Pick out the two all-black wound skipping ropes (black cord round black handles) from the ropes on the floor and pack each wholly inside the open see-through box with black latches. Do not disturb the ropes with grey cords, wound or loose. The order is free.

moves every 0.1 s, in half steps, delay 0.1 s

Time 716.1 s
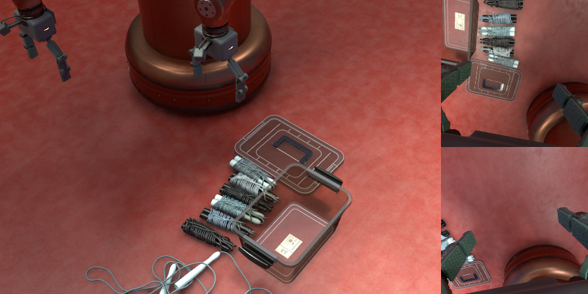C547 R372766573500600500427500568138e330705653 L488764545500600500427500568138e540626543

hold
L501500499
L507500490497494500500
L515500475493486499500
L527502457490474499500
L539504440484462499500e544518529
L552508426482450499500e558528540
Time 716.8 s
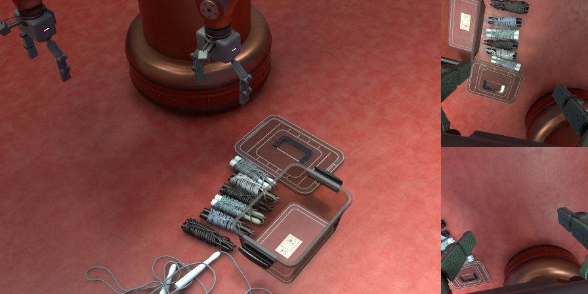C547 R372766573500600500427500568138e331705653 L491765541501600497422502562138e542626545

L566514420479440499500e570542551
L576522418477430501500e574556558
L581534425479420502500e575578564
L581548436479414505500
L576564453480410506500
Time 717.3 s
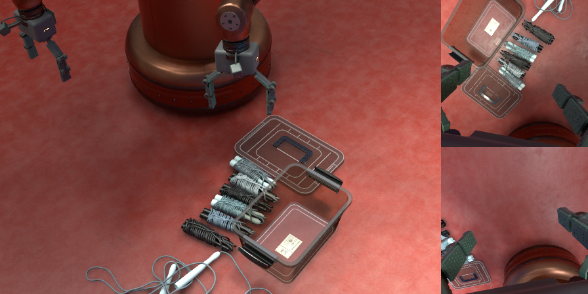C547 R372766573500600500427500568138e331705653 L504768526504599485403508523138e555634554

L566582473485408508500e558636573
Re501498499 L546600494489408509500e542650569
L522616515493410510500e522662564
L496626534498414511500e504666558
L468632549500420511500e485668552
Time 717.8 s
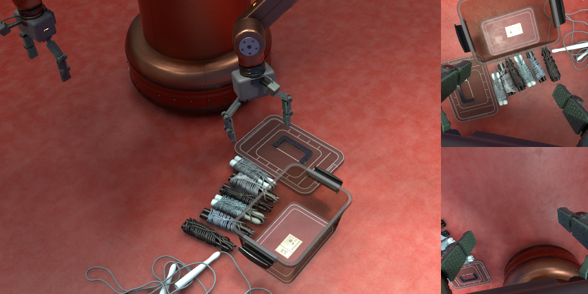C547 R372766573500600500427500568138e331705653 L514788523510598482410501457138e565665569

L444630560503428511500e468662544
L423624565505436510500e453656539
L409612569507444510500e445640530
L403598566509452508500e439624525
L405582562507462507500e440604518
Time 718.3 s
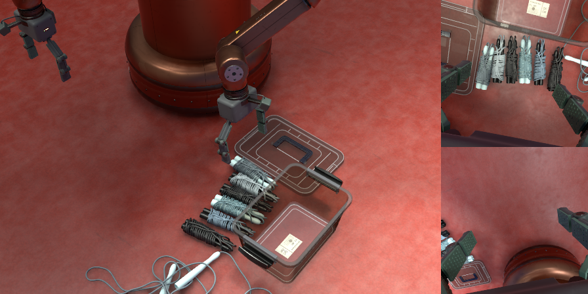C547 R372766573500600500427500568138e330705653 L501812535510599490437499423138e557695577

L416564553506470505500e445584515
L430548544504478504500e455564510
L449532532503486503500
L470518518
hold
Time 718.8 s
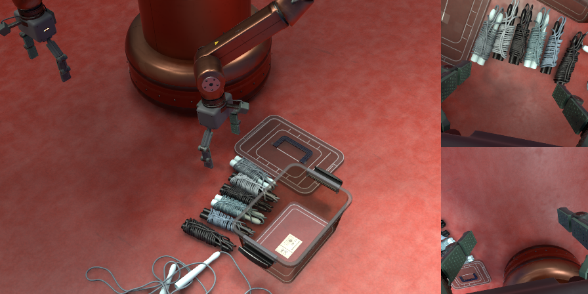C547 R372766573500600500427500568138e330705653 L488822543509599494449500414138e549707579

hold
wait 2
R501502501e506508503 L500502500e499508510
R501516501e520544508 L501514501e495544550
R503536503501500499500e534588510 L503532503501500499500e484586591
R503556503e547624511 L504552504e468620623
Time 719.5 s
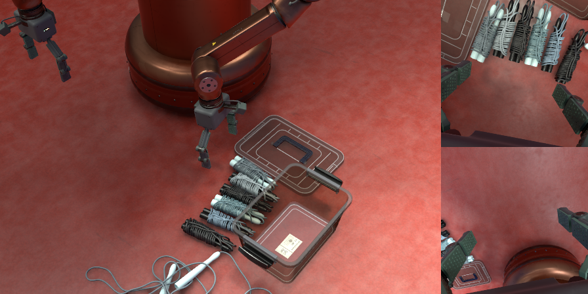C547 R372767573500600500427500568138e331706653 L487822543509599494449500414138e548709581

R501562501e554638509 L506560503e451634635
R499554499e557636506 L503554500e439630634
R499534499499500501500e563614506 L500538497e426616627
R497516497e558580505 L498520496497500500500e428586605
Re543542504 L500506497e447550569
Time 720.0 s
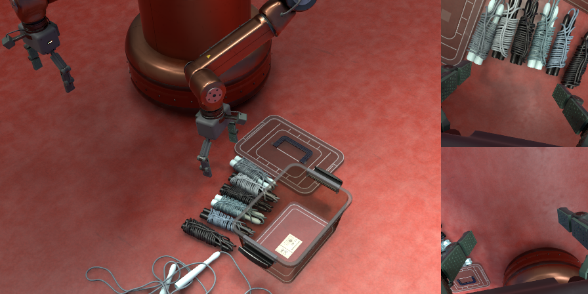C547 R372778574501600501427501568138e343734655 L487833543509599496449501414138e537736608

hold
R500502503500500503500
hold
L500500500
hold
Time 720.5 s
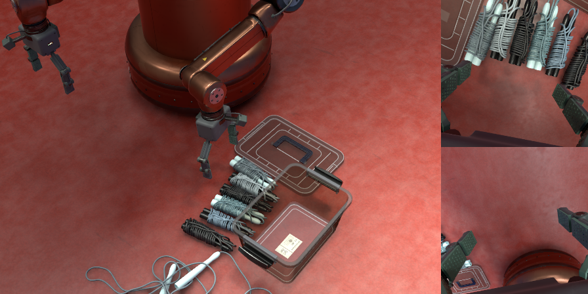C547 R372778574500600500427500568138e346736655 L487833543509599495449500414138e533739613

R500500500 L497506500500498500460
L493522502500498500460
L487538505500500500460
L486548506500500500460
L483550506500500500460
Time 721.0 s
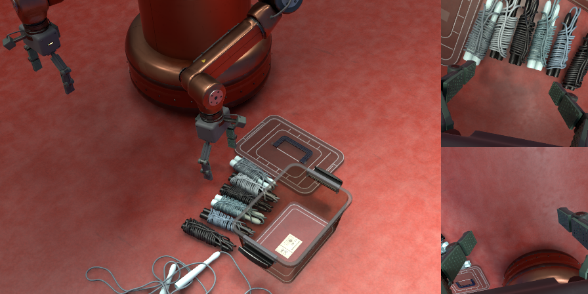C547 R372778574500600500427500568138e346736655 L486836543509599495450500414124e532740612

L483552506500500500460
L482552505500500500460
L483552506500500500460
L486552506499500499460
L487550505500500500461
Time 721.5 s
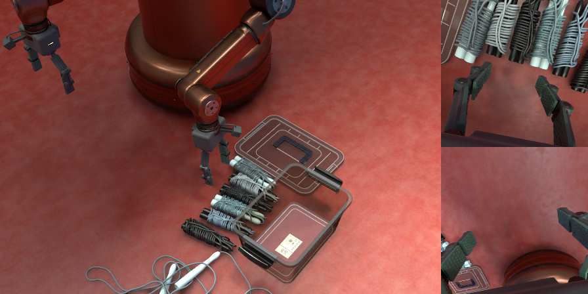C547 R372778573500600500427500568138e346736655 L483847544509599495449501414074e525744611

L490548505e478512491
L492544503499500501500e481510491
L493542502e483508489
L499540501
L501536499
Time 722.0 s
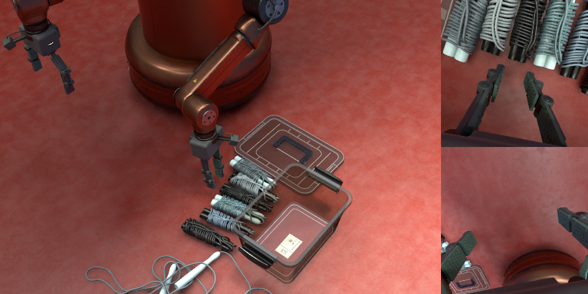C547 R372778573500600500427500568138e346736655 L481855545509599495449500414040e521745610

L508532494
L517524491
L524514486
L530506482
L532500480
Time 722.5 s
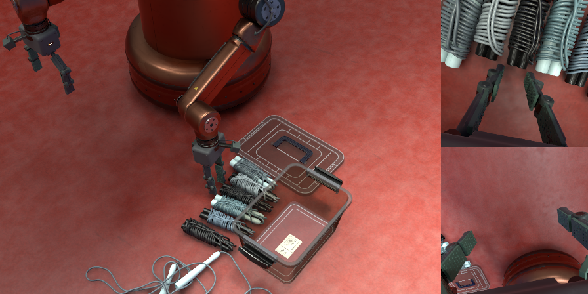C547 R372778573500600500427500568138e346736655 L483861544509599495449500414040e519746608

L529500483
hold
hold
hold
hold
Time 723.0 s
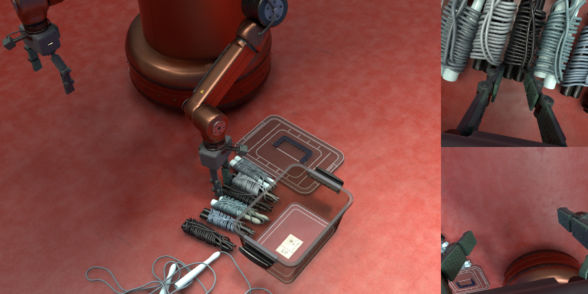C547 R372778574500600500427500568138e346736655 L487861541509599495449500414040e521745607

hold
L503500500500500500490
L503500500500500500490
L503500500500500500490
L500498500500500500490
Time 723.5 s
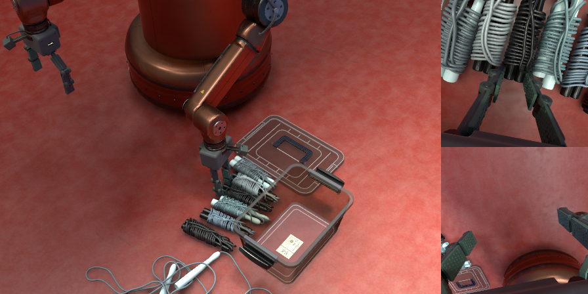C547 R372778574500600500427500568138e346736655 L487862541509599495449500414035e521745607

L500498500501500499490
L500498500501500499490
L492490503
L476472514
L460450523499502499500
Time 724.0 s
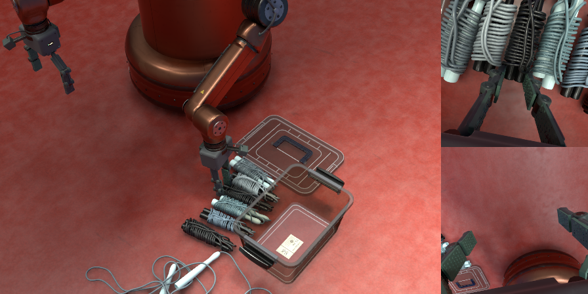C547 R372778573500600500427500568138e346736655 L488861541509599495449500414033e521745606

L450430530499508499500e518492528
L453420527499520499500
L465416520501532499500
L481418512503544497500
L489420506503548497500
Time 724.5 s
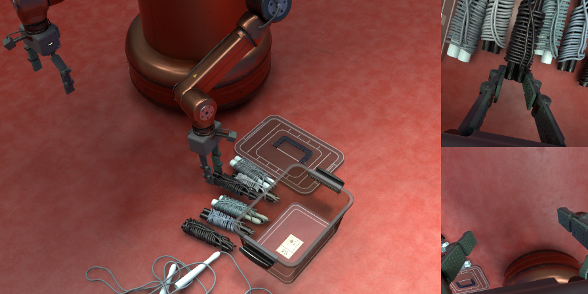C547 R372778573500600500427500568138e346736655 L479848546509599493440500420033e527743610

L493424505503552497500
L494426503501552496500
L496426502503552494500e554462463
L494428503503552494500
L496426502504552496500
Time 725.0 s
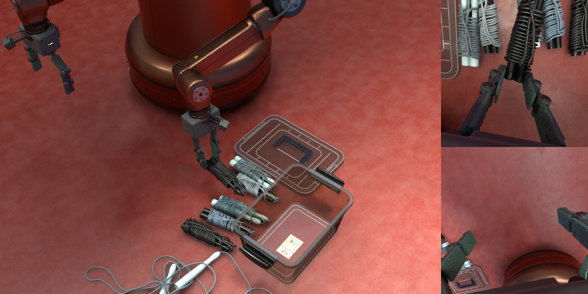C547 R372778573500600500427500568138e346736655 L478833547510599491417503444033e537736605

L499428501503552497500
L503428500503552497500
L508432497503552497500
L519434491501552496500
L532440483501552496500
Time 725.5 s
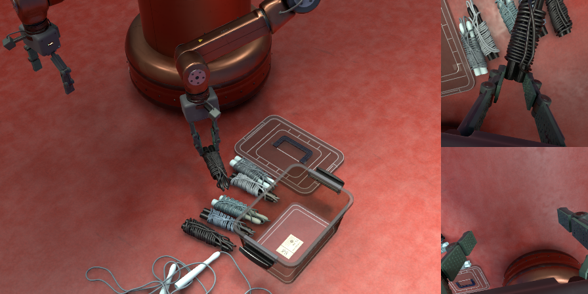C547 R372778573500600500427500568138e346736655 L478819547509599490403506476033e546727597

L553450470501550496500e560418447
L579464456501548496500e566402447
L604478444501544496500
L621490435503540497500
L629498431501536499500
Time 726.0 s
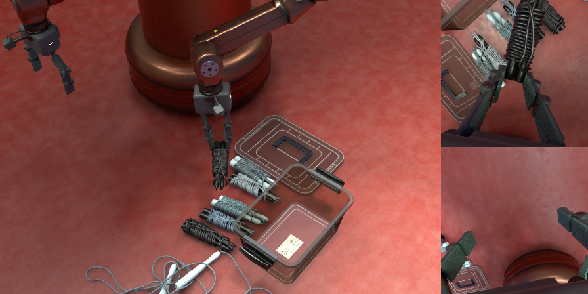C547 R372778573500600500427500568138e346736655 L489812541508599488401509506033e556713589

L633502427500534497500
L633504427500534497500
L634504426498534496500
L634504426500532497500
L636504427500532497500
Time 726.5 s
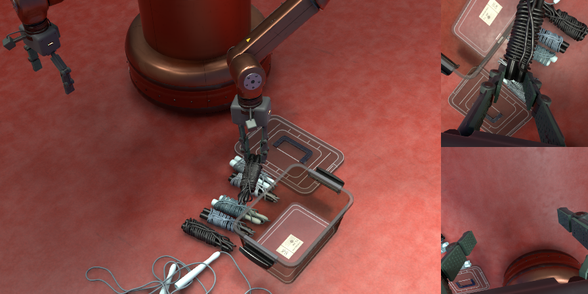C547 R372778573500600500427500568138e346736655 L514813527506599488405510530033e564694582

L634502426500532497500
L633504427500534497500e495432444
L635504428500534497500
L635504428500534497500
L616500436498528496500
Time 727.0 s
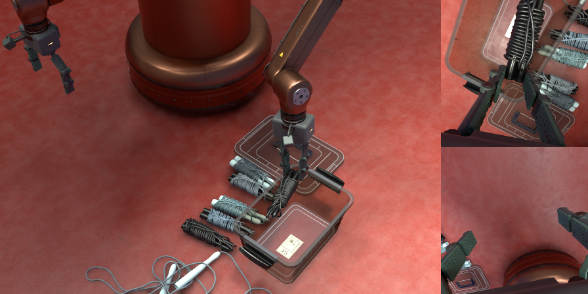C547 R372778573500600500427500568138e346736655 L539814513505599487414510550033e565680573

L579498453
hold
L514496491499504499500
hold
L501498501
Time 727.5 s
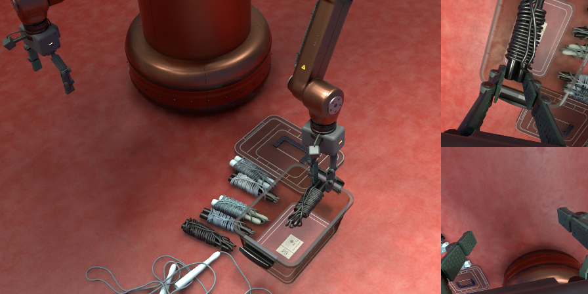C547 R372778573500600500427500568138e346736655 L555814505505599486421512560033e562676565

hold
hold
hold
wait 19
L468516522505510510500
L442536542511518518500
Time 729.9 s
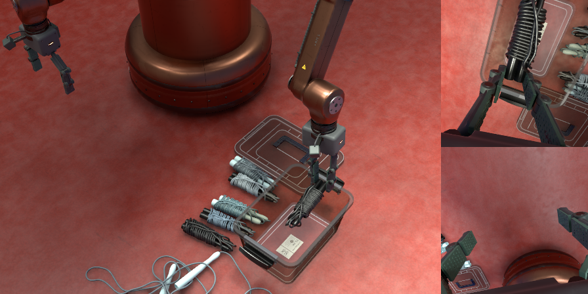C547 R372778573500600500427500568138e346736655 L555814505505599486421512560033e562676566

L428566551512522522500
L441590543512518519500
L461612527
L482624513
L492632506
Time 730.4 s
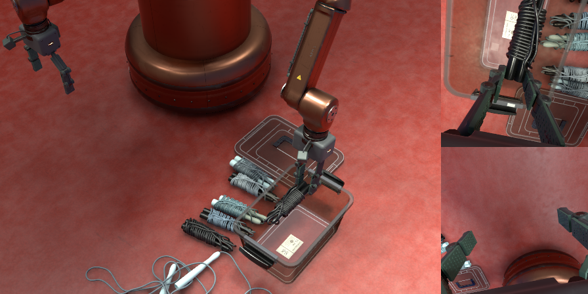C547 R372778573500600500427500568138e346736655 L545827512492599493428499569033e559685564

L497630503
L499620501
L500604500
L500584500
L500568500499500499512
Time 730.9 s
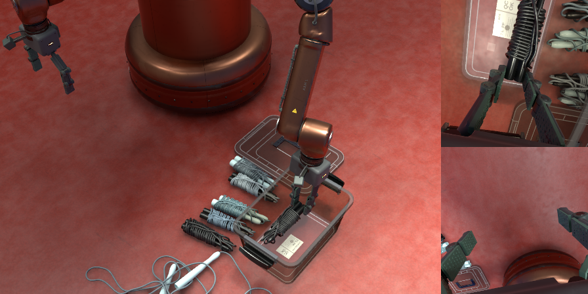C547 R372778573500600500427500568138e346736655 L544853513491599494428498569033e545714567

L500544500
L500524500
hold
hold
hold
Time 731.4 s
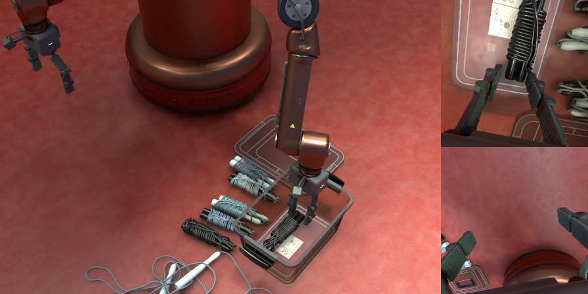C547 R372778573500600500427500568138e346736655 L543860513491599494428498569046e539720567

hold
L501470499
L501436499
L504394498
L501368501
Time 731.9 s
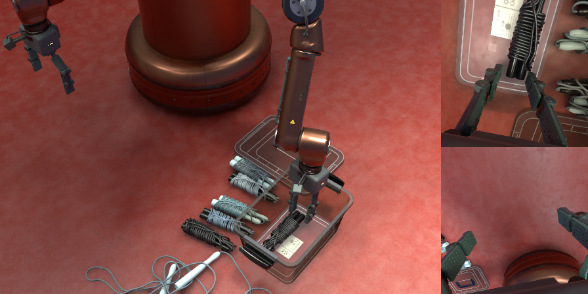C547 R372778573500600500427500568138e346736655 L544855513492599493428499569046e542717567

L500354503
L494346503e569338479
L489344503501496501500
L477352501501490501503
L455386502501476501503
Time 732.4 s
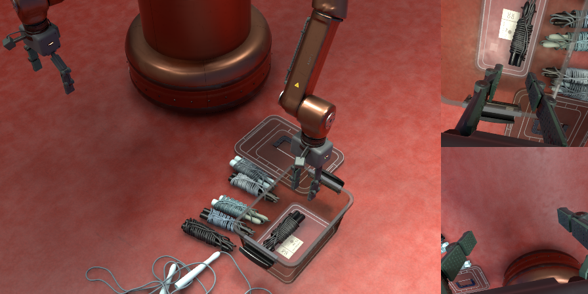C547 R372778573500600500427500568138e346736655 L544827513492599493427499569046e558688565

L435424500501462501500
L419464496501452501500
L416488493500448500500
L415502492499446501500
L415508492499446501500
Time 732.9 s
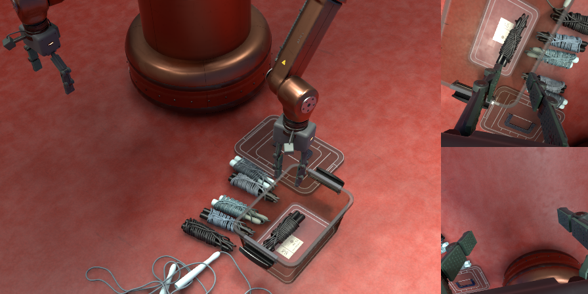C547 R372778574500600500427500568138e346736655 L530816512495600492411499545049e561680566

L415510492499446501503
L413510491500446500500
L415510492500446500500
L416510493500446500500
L415510495499446499500
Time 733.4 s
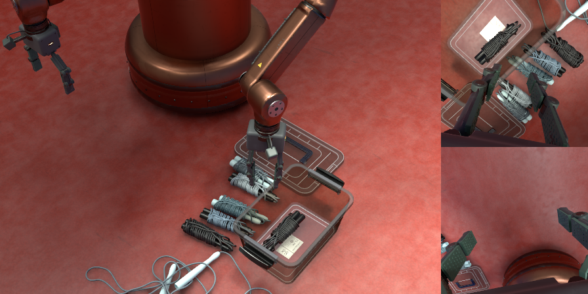C547 R372778573500600500427500568138e346736655 L513818511498600490401499510052e559695570

L415510495499446499500
L413510493499446499500
L413510493500448500503
L413512493500448500500
L415516495500448500504
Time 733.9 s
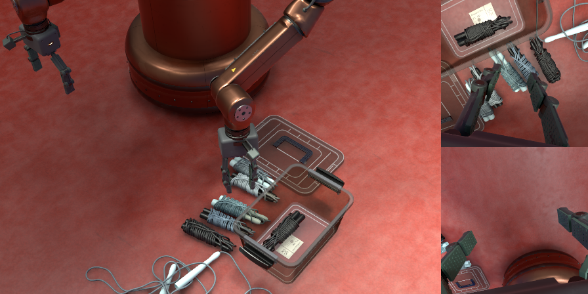C547 R372778573500600500427500568138e346736655 L499820509502599490402499478053e552708572

L416520493500446500500
L415524495500446500500
L413530493500446500500
L415538495499446499500
L415546495499446499500
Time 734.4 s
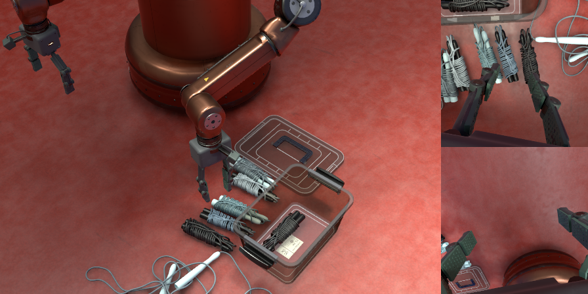C547 R372778573500600500427500568138e346736655 L482824508505600492416500445056e539723572

L415552495499448499500e401570495
L413556493500448500500
L418556495500450500500
L438542497500462500500
L465524500
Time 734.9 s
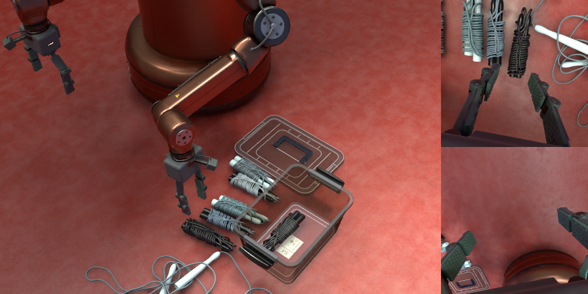C547 R372778573500600500427500568138e346736655 L466835507508599494440500420056e520737571

hold
hold
hold
hold
L508524494
L517550488
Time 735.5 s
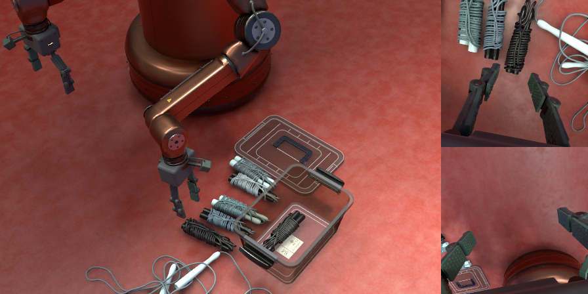C547 R372778573500600500427500568138e346736655 L463837507509599494446500416056e514739572

L523572484
L525578482
L521572484
L517566488
L510558493
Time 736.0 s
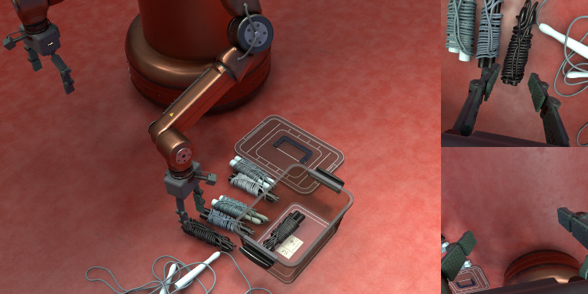C547 R372778573500600500427500568138e346736655 L467850504509599495446501416056e507741570

L507552495
L507548495
L506544497
L504532498
hold
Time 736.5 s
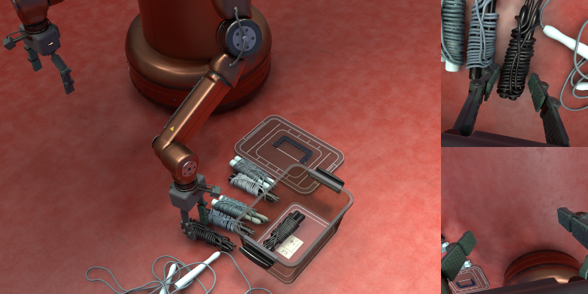C547 R372778573500600500427500568138e346736655 L469859503509599495446500416056e501743569

hold
hold
hold
hold
hold
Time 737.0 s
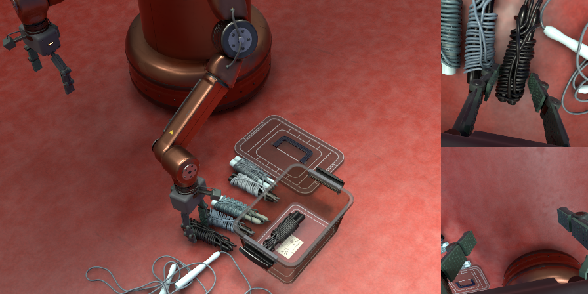C547 R372778574500600500427500568138e346736655 L469861503510599495445501416056e499743569

hold
L499504501499500501486
hold
hold
hold
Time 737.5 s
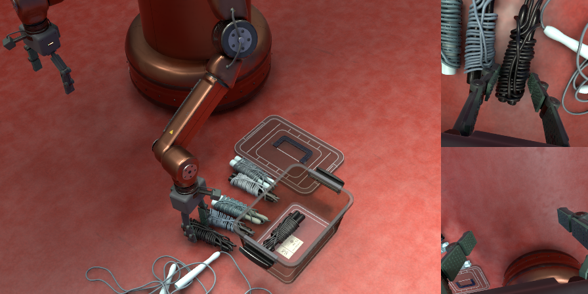C547 R372778574500600500427500568138e346736655 L469861503510599495445501416050e499743569

hold
hold
hold
L483494509499500501496e510500504
L464476521e519500512
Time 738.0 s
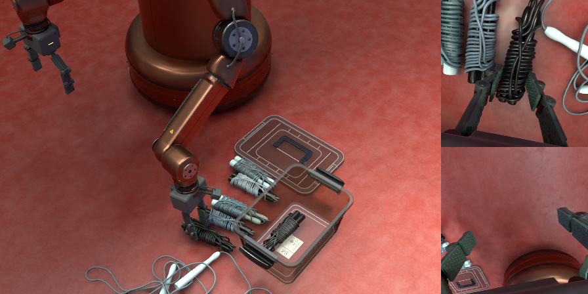C547 R372778574500600500427500568138e346736655 L469860503510599495445501416044e500743569

L446456532499502501500
L439436539499506501500
L446420535500516500500
L461412527500532497500
L474408517500544494500
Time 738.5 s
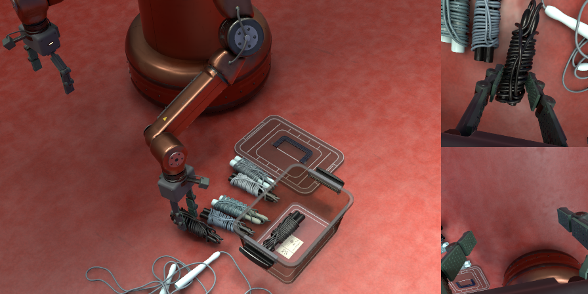C547 R372778573500600500427500568138e346736655 L459851509509599493442500419043e506743572

L485410510500550494500
L492412506501554493500e554464474
L495414506501554493500e554460468
L494414503501554493500
L494414503500554494500
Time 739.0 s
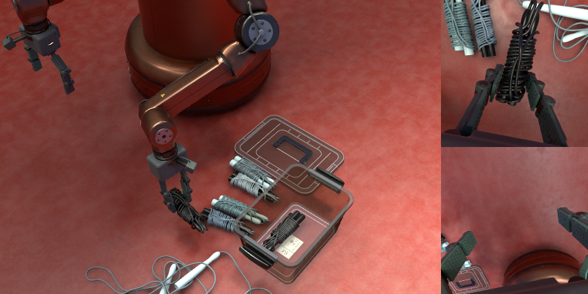C547 R372778573500600500427500568138e346736655 L457836511510599490420502440043e515738570

L497414503500554494500
L497414503500554494500
L503416503501554493500
L511420502501554493500
L530426497501554493500e555430464
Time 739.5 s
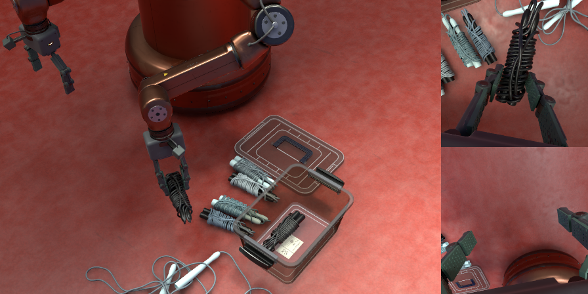C547 R372778573500600500427500568138e346736655 L456818511510598486403506475043e526728562

L549434494501554493500e568420468
L580450487500550494500e581408477
L611468483501546496500
L636484476501540496500
L649494475501536496500
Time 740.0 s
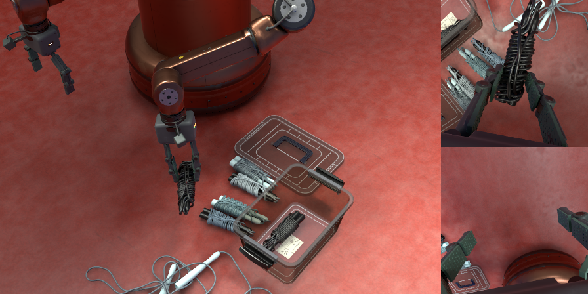C547 R372778573500600500427500568138e346736655 L469808509508598483401510509043e541711558

L655502474500534497500
L658504474498532496500
L658504474498532496500
L656504473498532496500
L656504473498532496500
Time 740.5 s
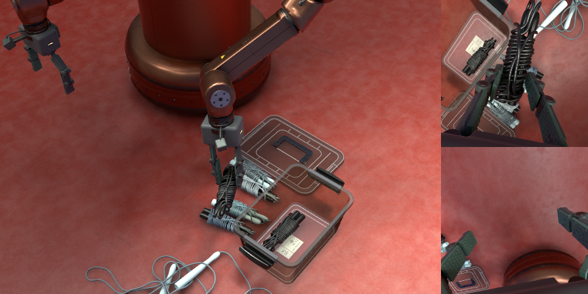C547 R372778573500600500427500568138e346736655 L499808504506598481406512531043e555692562

L658504474498532496500e531412502
L658502474498532496500e523418496
L658502474498532496500
L658504474500532494500
L655504474500532494500
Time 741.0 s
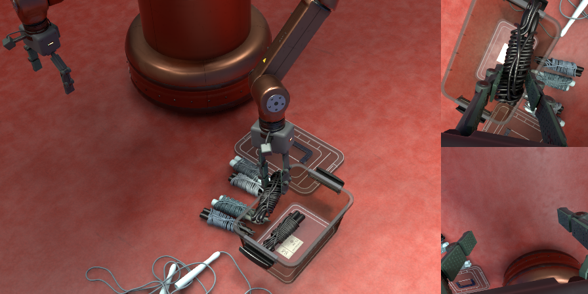C547 R372778573500600500427500568138e346736655 L529809499504598480415514550043e559676561

L624502478498526496500
L579498486
hold
hold
hold
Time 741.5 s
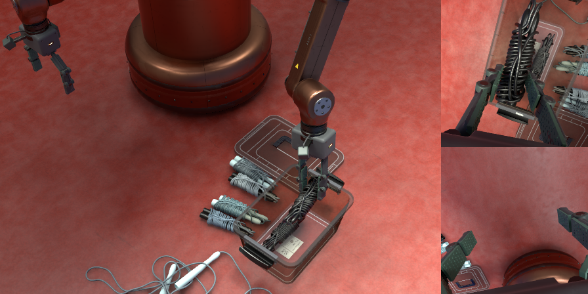C547 R372778573500600500427500568138e346736655 L547810496503598479423516562043e559671559

hold
L501536501
L503574503
L503610503
L501622501500498503500
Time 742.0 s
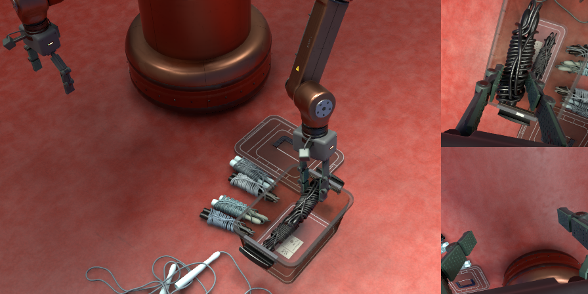C547 R372778573500600500427500568138e346736655 L548816496503598479423516561043e558680560

L500624503
L502624504
L502624504
L503620503
L501606501
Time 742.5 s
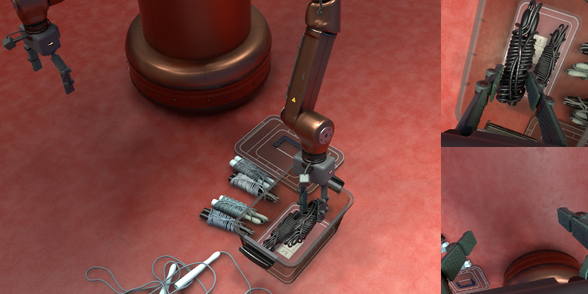C547 R372778573500600500427500568138e346736655 L549840497502598479422514561043e548703561

L503590500
L501574499
L501560499500498500511
L500542500
hold
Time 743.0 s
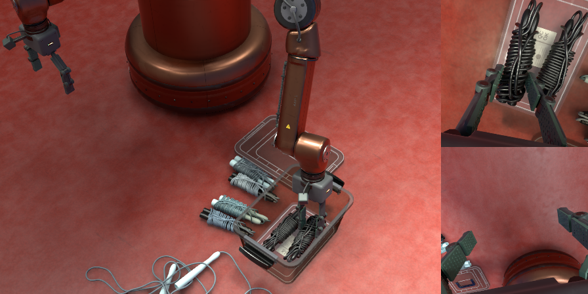C547 R372778573500600500427500568138e346736655 L549856497502598479422514561045e537717560

hold
hold
L501500499
hold
hold
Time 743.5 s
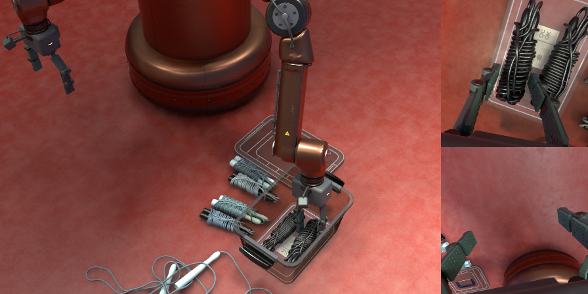C547 R372778573500600500427500568138e346736655 L549859497502598479421514560054e533720560

hold
hold
L500468500
L500436500
L503396500
L500370503
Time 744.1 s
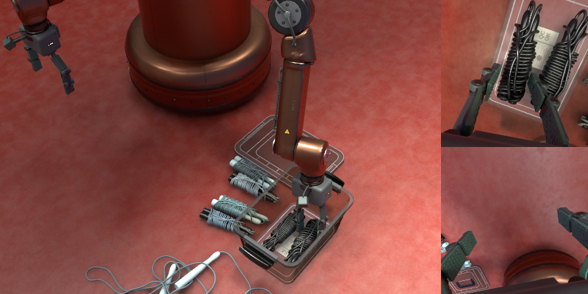C547 R372778573500600500427500568138e346736655 L549854496502598479421515560054e540712560

L497354503
L496346504499502501503
L492344506
L488346516501502501516
L473358538
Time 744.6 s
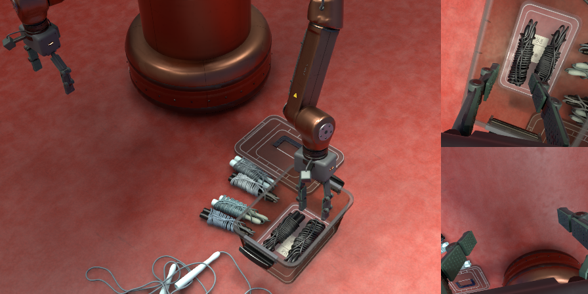C547 R372778573500600500427500568138e346736655 L549826497503598479422516560058e557684561

L456372563501500501529
L441392587
L436408593
L449434573
hold
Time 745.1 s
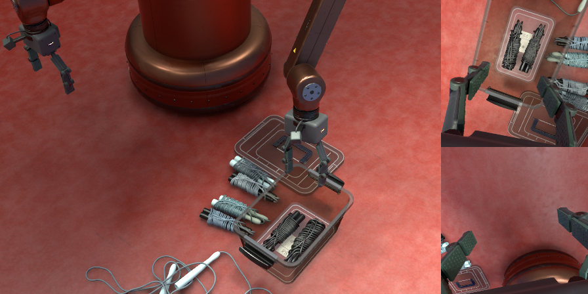C547 R372778574500600500427500568138e346736655 L540804510503598479422515560090e565664568

hold
hold
hold
hold
hold
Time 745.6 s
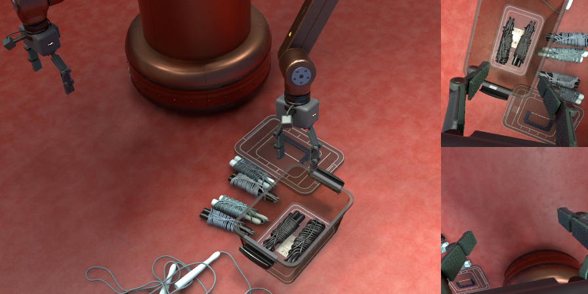C547 R372778573500600500427500568138e346736655 L538801514502598479422515560090e566663569

hold
L501498501
hold
L501498501
hold
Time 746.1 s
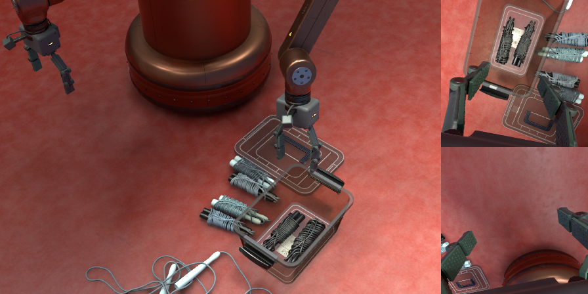C547 R372778573500600500427500568138e346736655 L538801514502598479422515560090e566663569

hold
hold
hold
hold
hold
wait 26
done
